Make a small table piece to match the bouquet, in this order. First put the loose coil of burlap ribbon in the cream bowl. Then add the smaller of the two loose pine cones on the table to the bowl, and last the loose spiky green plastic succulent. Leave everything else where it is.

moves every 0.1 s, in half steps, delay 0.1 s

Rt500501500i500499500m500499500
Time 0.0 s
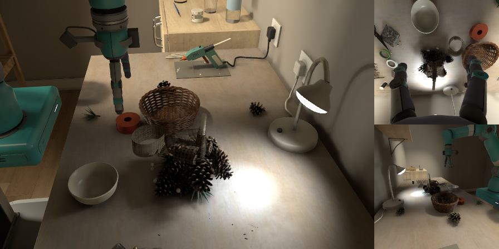C538 R468579382500600500490500600106t500437622i510562623m490562623e406524406

R500502502500508500500t500509500i500491500m500491500
R500504504500522500500t500512500i500488500m500488500
R500508506500536500500t500511500i500489500m500489500
R500510508500546500500t500509499i500490499m500490499
R498512510500556500500t500507499i500490499m500490499
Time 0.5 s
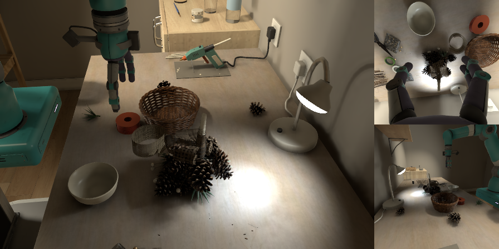C538 R468581384500600500515500599085t500450623i510549624m490549624e406524407

R498514512500562500500t500506500i500489500m500489500
R500514512500564500500t500506500i500488500m500488500
R500516512500566500500t500507500i500488500m500488500
R498516512500568500500t500507500i500488500m500488500
R498514512500568500500t500508500i500495500m500495500
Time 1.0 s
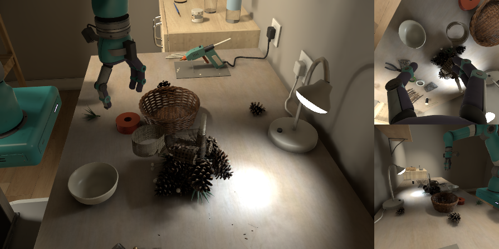C538 R467585387500600500569500573058t500459622i510532623m490532623e405523408

R500514512500566500500t500508500i500495500m500495500
R500514512500566500500t500508500i500497500m500497500
R498516512500568500500t500502500i500499500m500499500
R498514512500568500500t500507499i500493499m500493499
R500514512500566500500t500504500i500499500m500499500
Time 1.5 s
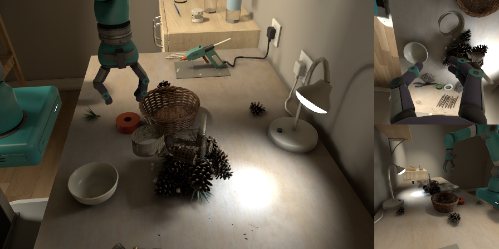C538 R467589390500600500598500518045t500468622i510527623m490527623e405523409

R500514512500566498500t500508499i500494499m500494499
R498516512500568500500t500516497i500489498m500489498
R498514512500568500500t500501500i500502500m500502500
R500514512500566500500t500496501
R500514512500566500500i500507501m500507501
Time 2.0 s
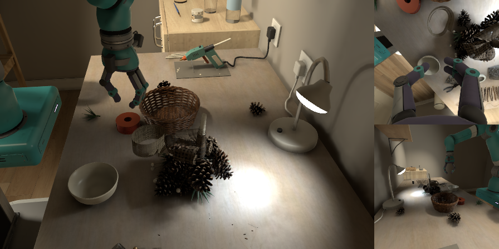C538 R467593393500600500590500457033t500476622i510523623m490523623e405523410

R498516512500568500500
R498516512500568500500
R500514512500566500500
R500514512500566500500
R500514512500568500500
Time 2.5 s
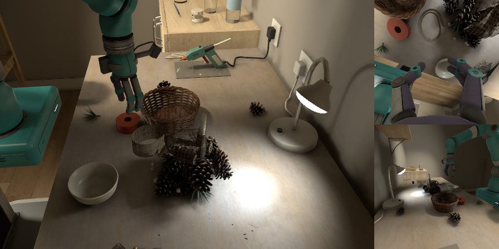C538 R467597397500600500547500412040t500472622i510526623m490526623e405523411

R498514512500568498500
R498514512500566500500
R500514512500566500500
R500514510500568500500
R498512508500568500500
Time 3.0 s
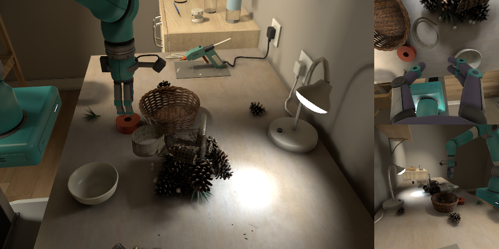C538 R466601400500600500486500401040t500472622i510526623m490526623e406523412

R498512508500566500500
R500512508500566500500
R500512508500568500500
R500512508498566500500
R500510508500566500500
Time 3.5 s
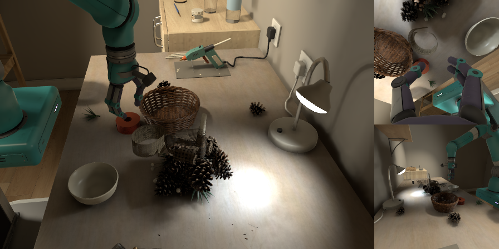C538 R466604402500600500431500428040t500472622i510526623m490526623e406523413

R500510508500568500500
R500510506500568500500
R500510506500566500500
R498514508500560500500
R498524512500552500500
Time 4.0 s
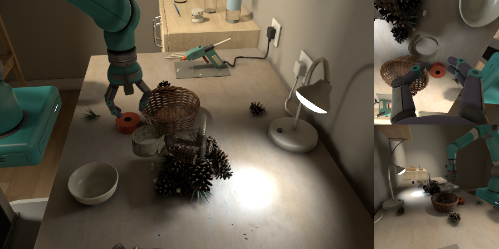C538 R466607404500600500402500481040t500472622i510526623m490526623e407523414

R498538516500536500500
R500552516500516500500
R498554512
R498544506
R500526502500500500500
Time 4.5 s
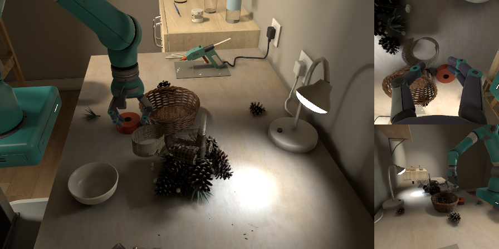C538 R466620407500600500400500498040t500472622i510526623m490526623e412526414

hold
hold
R500502500t500501500i500499500m500499500
R500514500t500505500i500495500m500495500
R500530500
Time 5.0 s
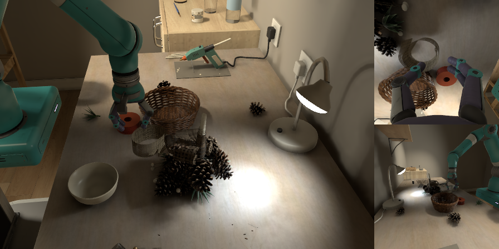C538 R466622408500600500400500498038t500473622i510525623m490525623e413527414

R500538500t500505500
R500540500t500505500i500496500m500496500
R500534500t500505500i500496500m500496500
R502526500t500505500i500496500m500496500
R500514500t500505500i500496500m500496500
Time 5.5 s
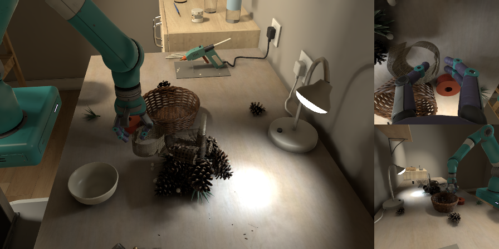C538 R466632408500600500400500498023t500481622i510519623m490519623e418530413

R500504500t500505500i500496500m500496500
Rt500505500i500496500m500496500
Rt500505500i500496500m500496500
Rt500505500i500496500m500496500
Rt500505500i500496500m500496500
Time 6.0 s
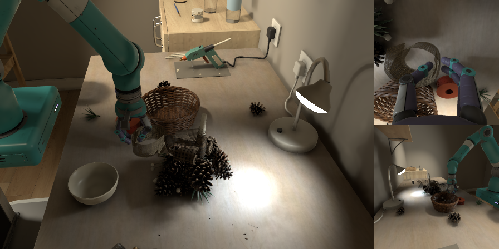C538 R466632408500600500400500498011t500488622i510514623m490514623e418531413

Rt500505500i500496500m500496500
Rt500505500i500496500m500496500
Rt500505500i500496500m500496500
Rt500505500i500496500m500496500
Rt500505500i500495500m500496500
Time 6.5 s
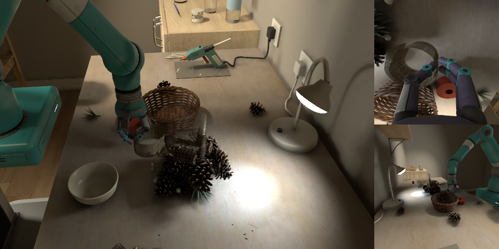C538 R466632408500600500400500498000t500495623i510509623m490508623e418531413

Rt500505500i500495500m500495500
Ri500494500m500494500
Rt500502499i500493499m500493499
Ri500492499m500492499
Rt500506497i500495498m500495498
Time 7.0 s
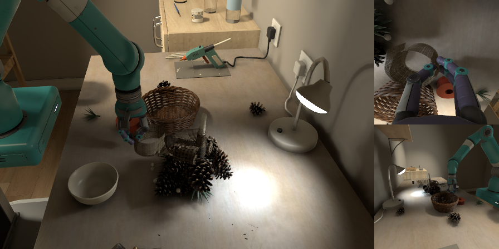C538 R466632408500600500400500498000t500494624i510506625m490506625e418530413

Rt500511496i500494497m500494497
Rt500515493i500491495m500491495
R500498500t500515493i500490495m500490495
R496486496
R492468492
R488448488
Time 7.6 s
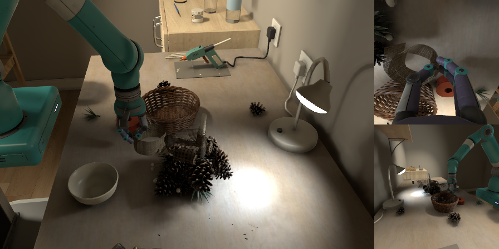C538 R465629407500600500400500498000t500495624i510506624m490506624e416529413

R486434484
R480420474
R476414464500496500500
R472430450500480500500
R471454434502460500500
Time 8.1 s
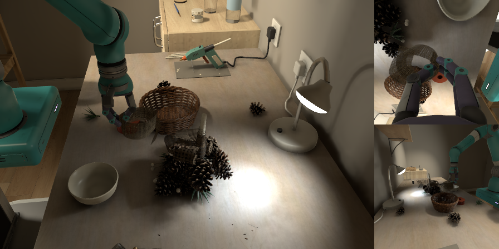C538 R459609398501600500400501491000t500495624i510506624m490506624e402521412

R467478418502444500500
R465494406502436498500
R463500400502432498500
R463502400500430496500
R469504414500432496500
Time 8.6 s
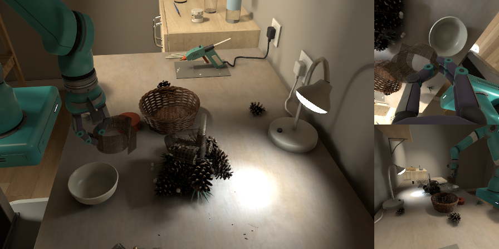C538 R450606373502600503422504438000t500495624i510506624m490506624e398521403

R475508432500438496500
R482522448500458498500
R484536460498480500500
R492538476498494500500
R498532490
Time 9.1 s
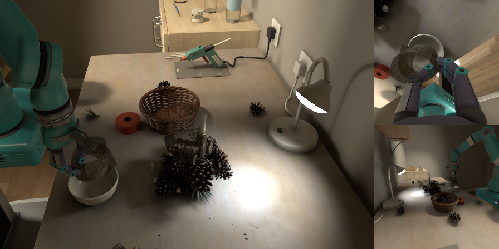C538 R445613360503600505446505416000t500496624i510506624m490506624e400524395

R500518498
hold
hold
R500500502
hold
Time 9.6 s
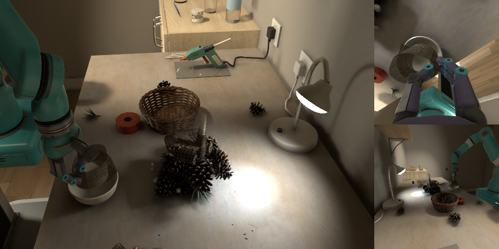C538 R444615360503600504445505416000t500496624i510506624m490506624e401525395

R500500500
hold
hold
hold
hold
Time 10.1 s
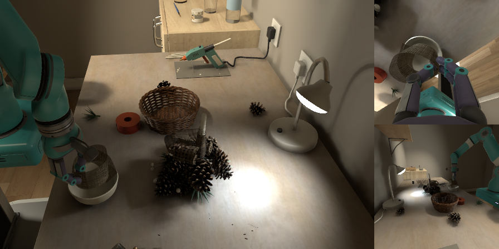C538 R444615360503600504445505416000t500496624i510506624m490506624e401525395

hold
hold
hold
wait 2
R498516500
R498532502
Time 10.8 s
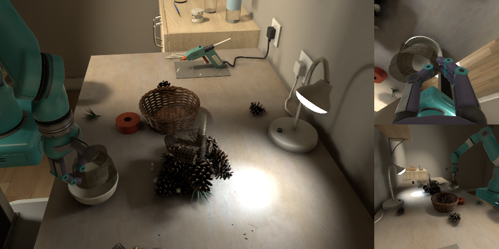C538 R444616360503600504445505416000t500496624i510506624m490506624e401525394

R498540502
R496542502
R496536500
R498526500
R500512500
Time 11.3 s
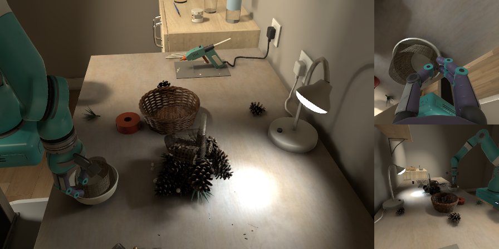C538 R444626360503600504445505416000t500495624i510506624m490506624e404528391

hold
R500500502
hold
R500500500
hold
Rt500507496i500495497m500495497
Rt500495498i500504498m500504498
Rt500488499i500509499m500509499
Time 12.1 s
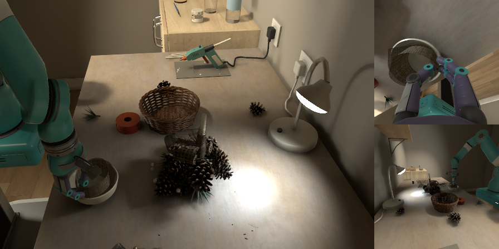C538 R444627360503600504445505416000t500495624i510507624m490506624e404528391

Rt500487499i500510500m500510500
Ri500508500
Rt500496500i500503500m500504500
Rm500501500
hold
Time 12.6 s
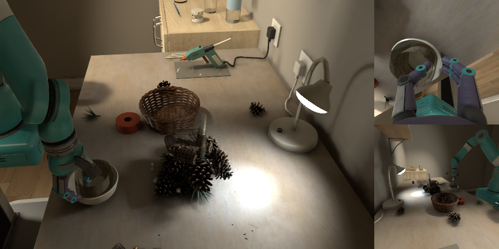C538 R444627360503600504445505416019t500483622i510516623m490516623e404528391

hold
R500478500t500496500i500505500m500505500
R500456500t500487500i500513500m500513500
R502436506t500479500i500521500m500521500
R508430514t500481500i500520500m500519500
R524446540502494492500
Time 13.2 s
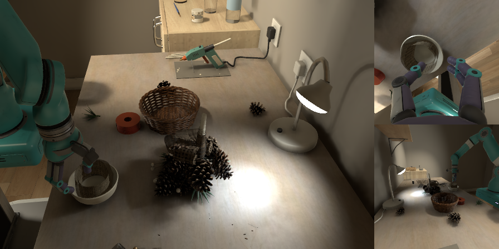C538 R444614362503600504445505416053t500466623i510533624m490533624e400524396

R539470564502488484500
R547486580500484480500
R549494588500484480500i500501500
R551496590502486480500
R553496590500486480500
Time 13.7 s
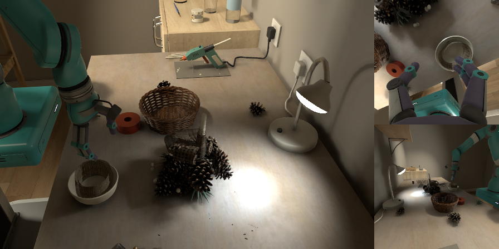C538 R457609383519598506458513410064t500460623i510539623m490539623e397520406

R553498590500484480500
R553498590500484478500
R555498588498486478500
R557496588498486478500
R561498585498486478500
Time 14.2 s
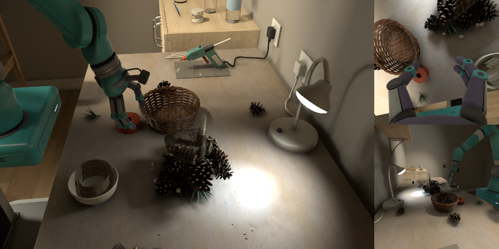C538 R472608407536593507474517405064t500460623i510539623m490539623e398519414

R567500579496484478500
R575502573496484478500
R583502567496486476500
R590504557496488476500
R594504551494488478500
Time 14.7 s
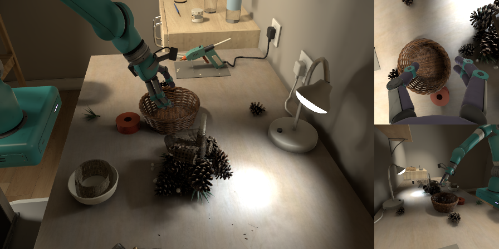C538 R493609426553584509491517402064t500460623i510539623m490539623e409524420

R598504545494488478500
R598506541494486478500
R598506539494488476500
R600508537492488476500
R600510537490488476500
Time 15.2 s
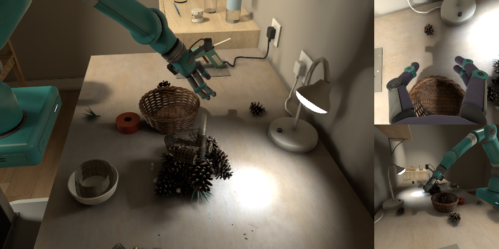C538 R520610437567573511505511401064t500460623i510539623m490539623e425536425

R596514535490488474500
R586524533492490478500
R576534527494494486500
R562544517
R546548510500500496500
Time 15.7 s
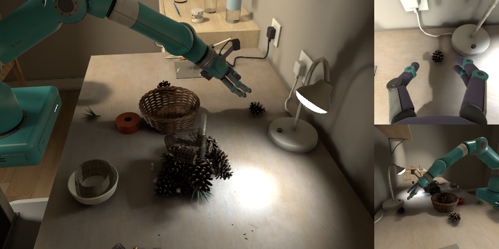C538 R541617445576564512513503401064t500460623i510539623m490539623e438555429

R530542506
R518532502
R508518500
hold
hold
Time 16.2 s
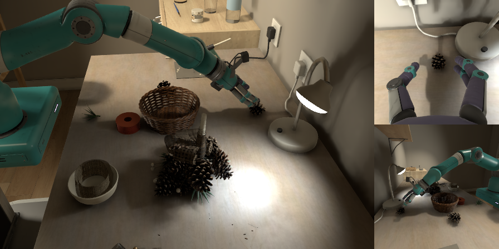C538 R546624446577563512513503401064t500460623i510539623m490539623e442563430

R508516500t500504500i500496500m500496500
R516532500i500495500
R520542500m500496500
R518542500t500502500i500495500m500495500
R516536502t500503500i500495500m500495500
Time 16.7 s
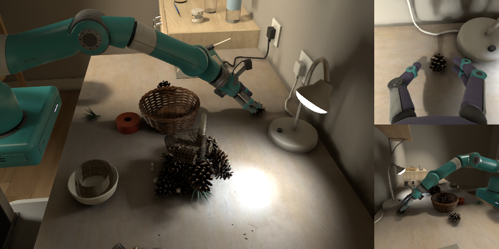C538 R550632446577563512513503401056t500464623i510535623m490535623e445573430

R512526502t500504500i500495500m500495500
R506514500t500504500i500495500m500495500
Rt500505500i500495500m500495500
Rt500505500i500495500m500495500
Rt500505500i500495500m500494500
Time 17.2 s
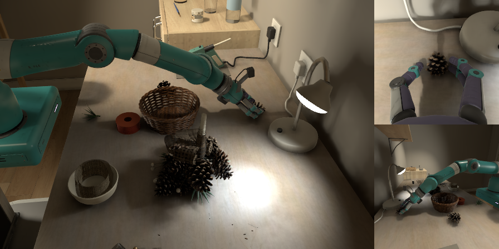C538 R551635446577563512513503401043t500470623i510528623m490528623e446579430

Rt500505500i500495500m500494500
Rt500506500i500494500m500494500
Rt500501500i500494500m500499500
Ri500494499
Rt500504499i500498499m500496499
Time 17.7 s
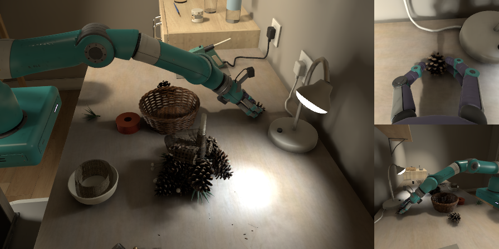C538 R551635446577563512513503401036t500472623i510521624m490525624e446578430

Rt500509498i500497499m500494498
Ri500498499
Ri500497499m500495499
hold
Ri500496499m500494499
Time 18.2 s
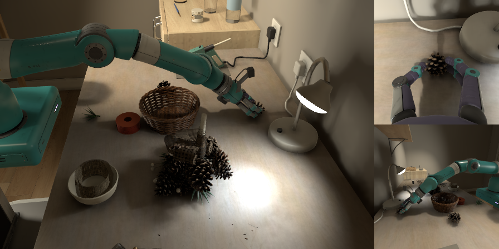C538 R551635446577563512513503401035t500474622i510522623m490524623e446578430

R500498500
R494486500i500495499m500493499
R486470498
R478452496
R470440494
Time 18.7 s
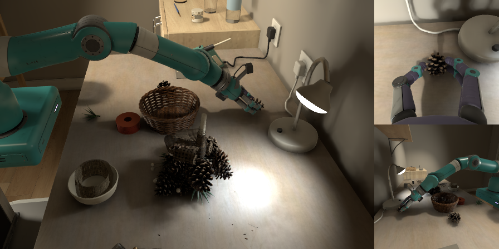C538 R549629446577563512513503401035t500474622i510522623m490524624e444570430

R462426494t500508498
R452418490500500502500i500495499m500492498
R434426481498500508500
R420442473496500514500i500494499
R408464467496498518500
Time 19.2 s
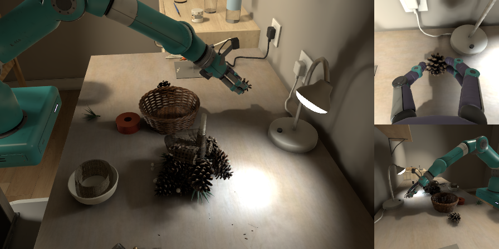C538 R533610442574566511513502401034t500474622i510522623m490524623e432545427

R402484463496498522500
R400494459496498524500
R400496459494498526500
R400496459494498526500
R400496459494498524500
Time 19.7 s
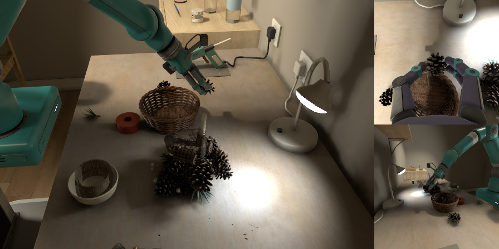C538 R506608432559580509515501401034t500474622i510521623m490524623e416529422

R402496453496498524500
R406496447496498526500
R413498439494498526500
R417500431494498526500
R425500423496498526500
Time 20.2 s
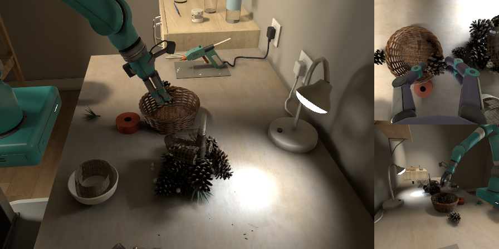C538 R481607417541591506516500401034t500474622i510521623m490524623e402521417

R431500417496498526500
R437502413494498526500
R443504410494498524500
R445504406496498524500
R447504406496498526500
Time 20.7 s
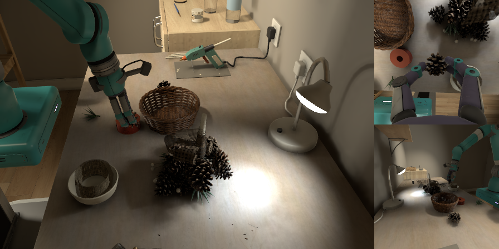C538 R463607394520598504518500402034t500474622i510521623m490524623e397520410

R447504408494498526500
R451504414494498524500
R461506430496498520500
R470510446498498516500
R480516464
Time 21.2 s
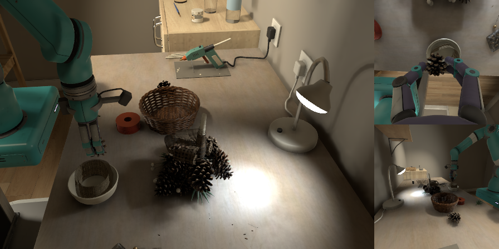C538 R450609373501600501520501402034t500474622i510521623m490524623e400522403

R488518478
R494514490
R498506496498500500500
hold
hold
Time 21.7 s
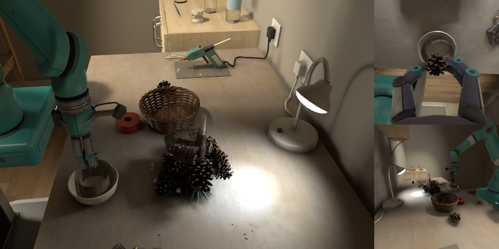C538 R449612370500600500521500402034t500474622i510521623m490524623e401523401

R502514500
R502530500
R500540500
R498544500
R498544500
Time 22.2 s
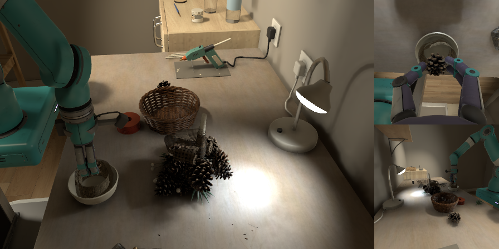C538 R449620370500600500521500402034t500474622i510521623m490524623e404525399

R498542500
R498534500
R498524500
R500512500
hold
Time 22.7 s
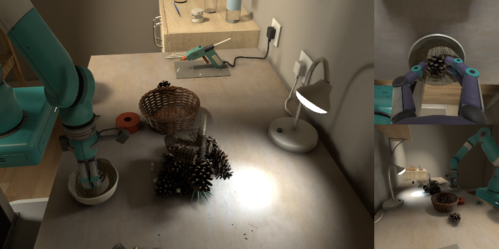C538 R448628370500600500520500402034t500474622i510521623m490524623e407527397

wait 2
Ri500496499m500494499
Rt500504499i500500499m500498499
Rt500499500i500504500m500502500
Rt500498500i500505500m500503500
Ri500505500
Ri500503500
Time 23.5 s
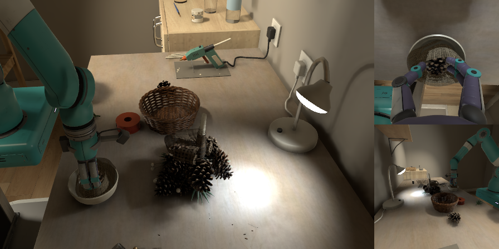C538 R448628370500600500521500402039t500473622i510525623m490526623e407527397

R500492500
R500478500
R500464500
R500452500
R500448500
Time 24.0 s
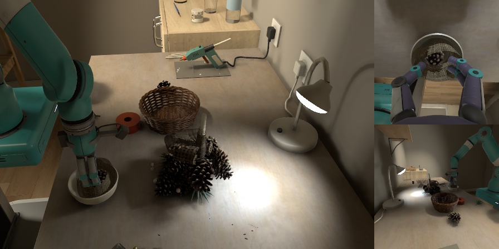C538 R448622370500600500521500402040t500472622i510527623m490527623e404525399

R500454500
R500468500
R500486500
hold
hold
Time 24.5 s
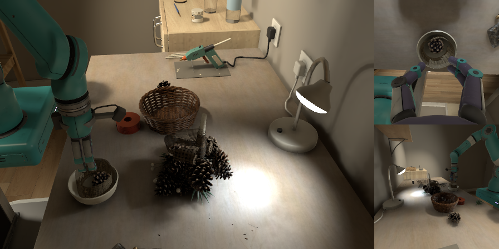C538 R448613370500600500521500402040t500472622i510527623m490527623e401523401

hold
hold
R494500522t500494500i500505500m500506500
R488498544500500502500t500490500i500510500m500510500
R483496564498502504500
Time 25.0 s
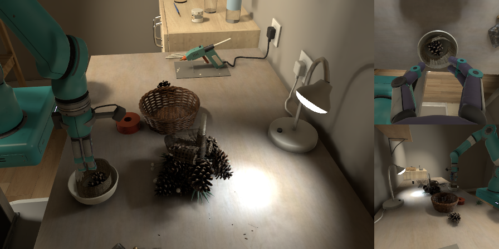C538 R448613373500600500521500402045t500470622i510529623m490529624e399522403

R479496578t500494500
R475496590500500504500
R473496598500500504500
R473496602500502504500
R473496604500502504500
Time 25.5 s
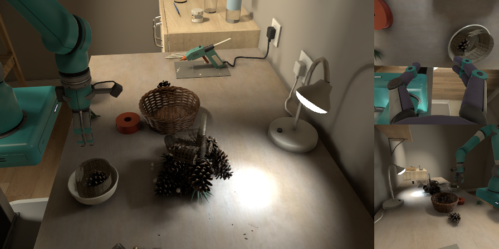C538 R441612397497600498520499402060t500462622i510537623m490537623e391517414

R473496604500502506500
R473496604500502506500
R473496604500502504500
R473498604500502504500
R475508598500502506500
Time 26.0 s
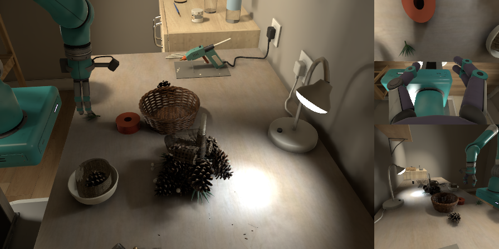C538 R434611425493600496518497402060t500462622i510537623m490537623e385516421

R477522588
R483538564
R488548538502500502500
R494546518
R498534506
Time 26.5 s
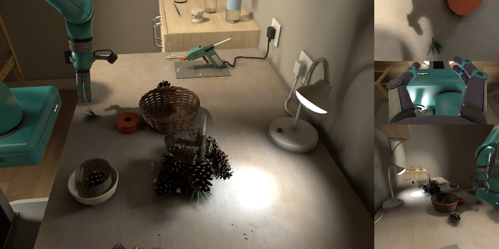C538 R429620442490599495518497402060t500462622i510537623m490537623e392518427

R498518500
hold
hold
hold
R500518500t500505500i500495500m500495500
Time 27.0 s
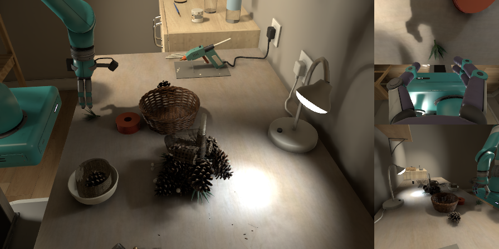C538 R429623442490599496518498402060t500462622i510537623m490537623e393518427

R500536500
R498546500t500505500i500495500
R496548500t500505500i500495500m500495500
R498540500t500505500i500495500m500495500
R498530500t500505500i500495500m500495500
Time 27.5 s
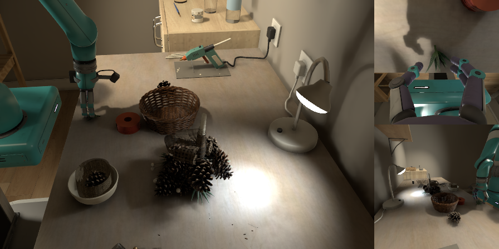C538 R428635442490599496518498402047t500469622i510530623m490530624e402522431

R498516500t500505500i500495500m500495500
Rt500505500i500495500m500494500
Rt500505500i500495500m500494500
Rt500506500i500495500m500494500
Rt500506500i500495500m500494500
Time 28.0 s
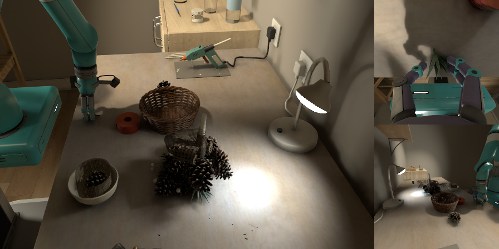C538 R428637443490599496518498402032t500476623i510524623m490523624e404523432

Rt500506500i500495500m500494500
Rt500506500i500495500m500494500
Rt500503500i500495500m500494500
Rt500500499i500495500m500499499
Ri500495500
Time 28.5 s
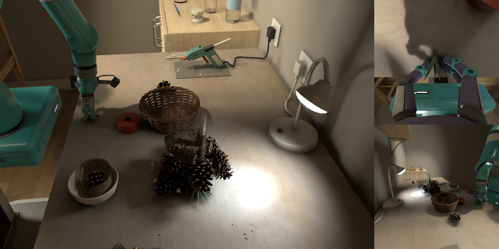C538 R428637442490599496518498402022t500481623i510517623m490518624e404523432

Ri500495500
Ri500494500
Ri500494500
Rt500499500i500494499
Ri500493499
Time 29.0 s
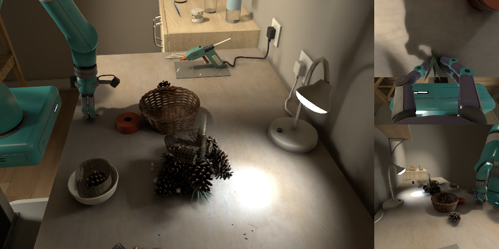C538 R428637442490599496518498402021t500480622i510512624m490518623e404523432

Ri500494499
Rt500503499i500498499m500498499
Rt500506499m500497500
R500498500
R502484500t500504499m500499500
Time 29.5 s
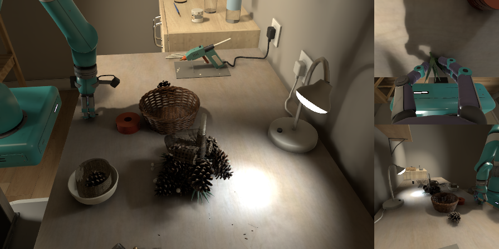C538 R428637443490599496518498402019t500481622i510510623m490517623e404523432

R502468500t500502499i500497499m500498499
R502448500
R504432500
R506416496
R508410488500502500500t500503499
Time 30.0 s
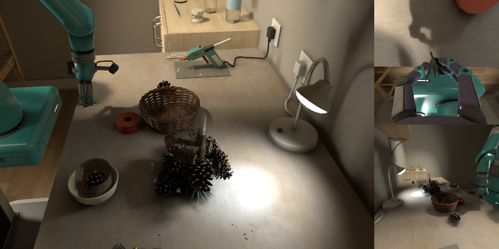C538 R429621442491599496518498402019t500480622i510510623m490516623e391518427

R512426470500512500500t500504499
R518452450498522498500m500498500
R525476428498530498500
R527490414498534496500
R529496406498536496500
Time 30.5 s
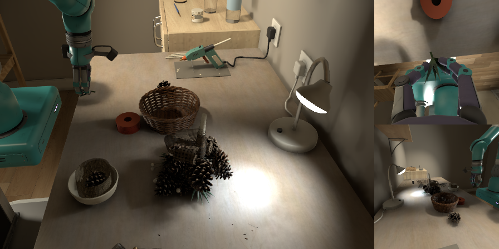C538 R434609427492600498496498400018t500481622i510510623m490517623e384516421

R529500404496538496500
R531500402496538496500
R531500402498538496500
R529500402498538496500
R529500402498538494500
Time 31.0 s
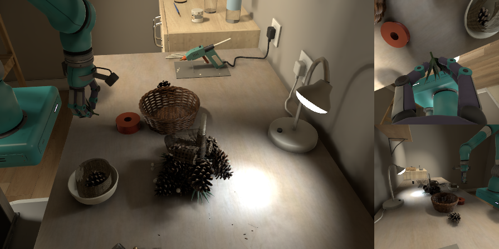C538 R442608401495600500462498408018t500481622i510510623m490517623e390517415

R531500402498538494500
R531500404498538496500
R527502414498536496500
R521502430498534496500
R516504444498526498500
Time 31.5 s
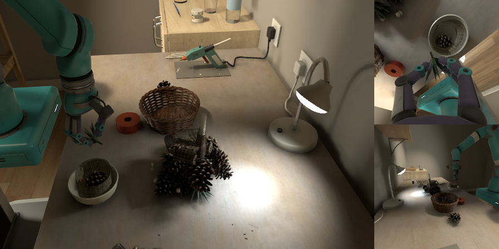C538 R449608377499600500433500426018t500481622i510510623m490517623e398521405

R514508456498516498500
R512514468
R508518478
R504514488500500500500
hold
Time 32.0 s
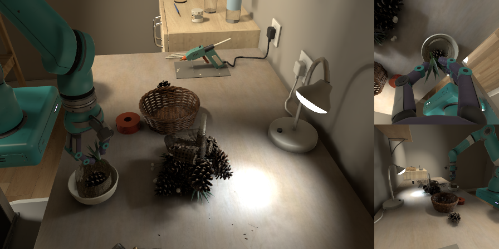C538 R452612369500600500428500431018t500481622i510510623m490517623e403524400

hold
hold
R500518498
R498538496
R498550498
R498552498m500497499
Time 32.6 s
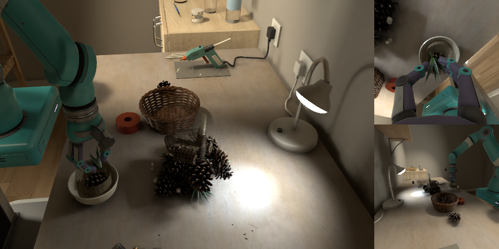C538 R451619369500600500428500431018t500481622i510510623m490517623e405526398

R498544498
R498530500
R498516502
hold
Rm500498500
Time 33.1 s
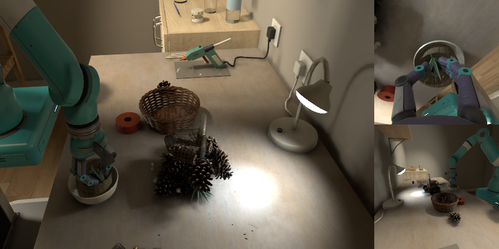C538 R451626369500600500428500431018t500481622i510510623m490516623e408528396

Rt500503500m500499500
hold
Rt500499500i500502500m500502500
Rt500494500i500511500m500507500
Rt500491500i500516500m500511501
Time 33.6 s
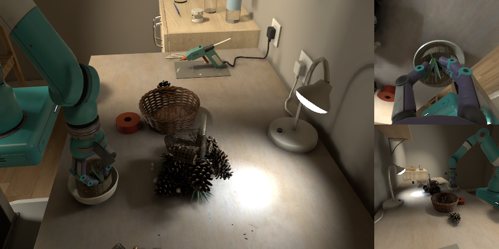C538 R451626369500600500428500431022t500479622i510513623m490518623e408528396

Ri500515500m500511501
Rm500509500
Rm500506500
Rm500505500
R500498500m500503500
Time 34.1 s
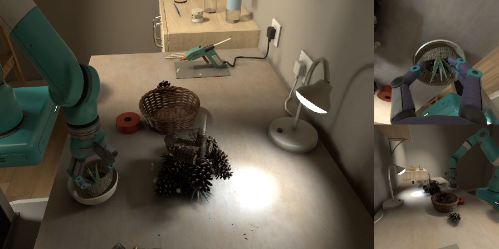C538 R451626369500600500428500431042t500472622i510527623m490529623e408528396

R500484500
R500468500m500501500
R500454500m500498500
R498442502m500497500
R490428508
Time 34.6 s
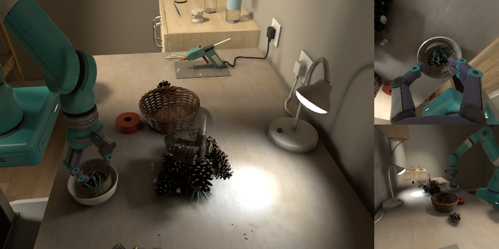C538 R451616369500600500428500431042t500472622i510528623m490530623e404525399

R480422514
R472428518
R470442520m500499500
R472456518
R480466514
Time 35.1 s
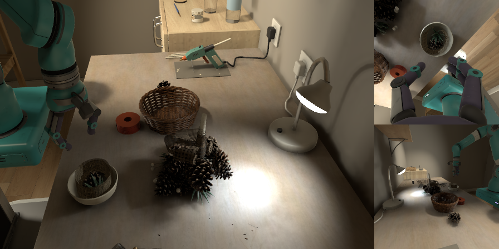C538 R444598373500600500428500431042t500472622i510528623m490528623e392519407

R490482506
hold
R500500500
hold
hold
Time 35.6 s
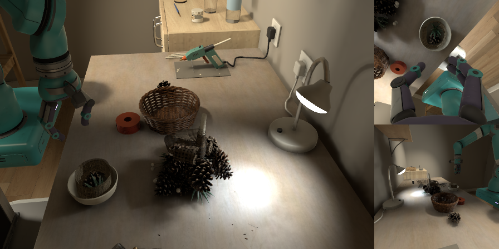C538 R442596374500600500428500431041t500472622i510528623m490528623e390518408

hold
hold
hold
hold
hold
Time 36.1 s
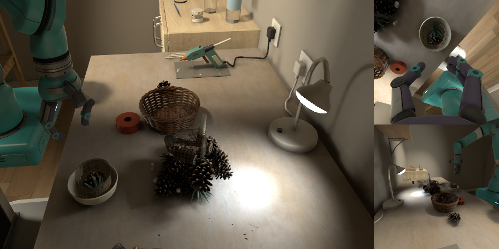C538 R442596374500600500428500431041t500472622i510528623m490528623e390518408

done
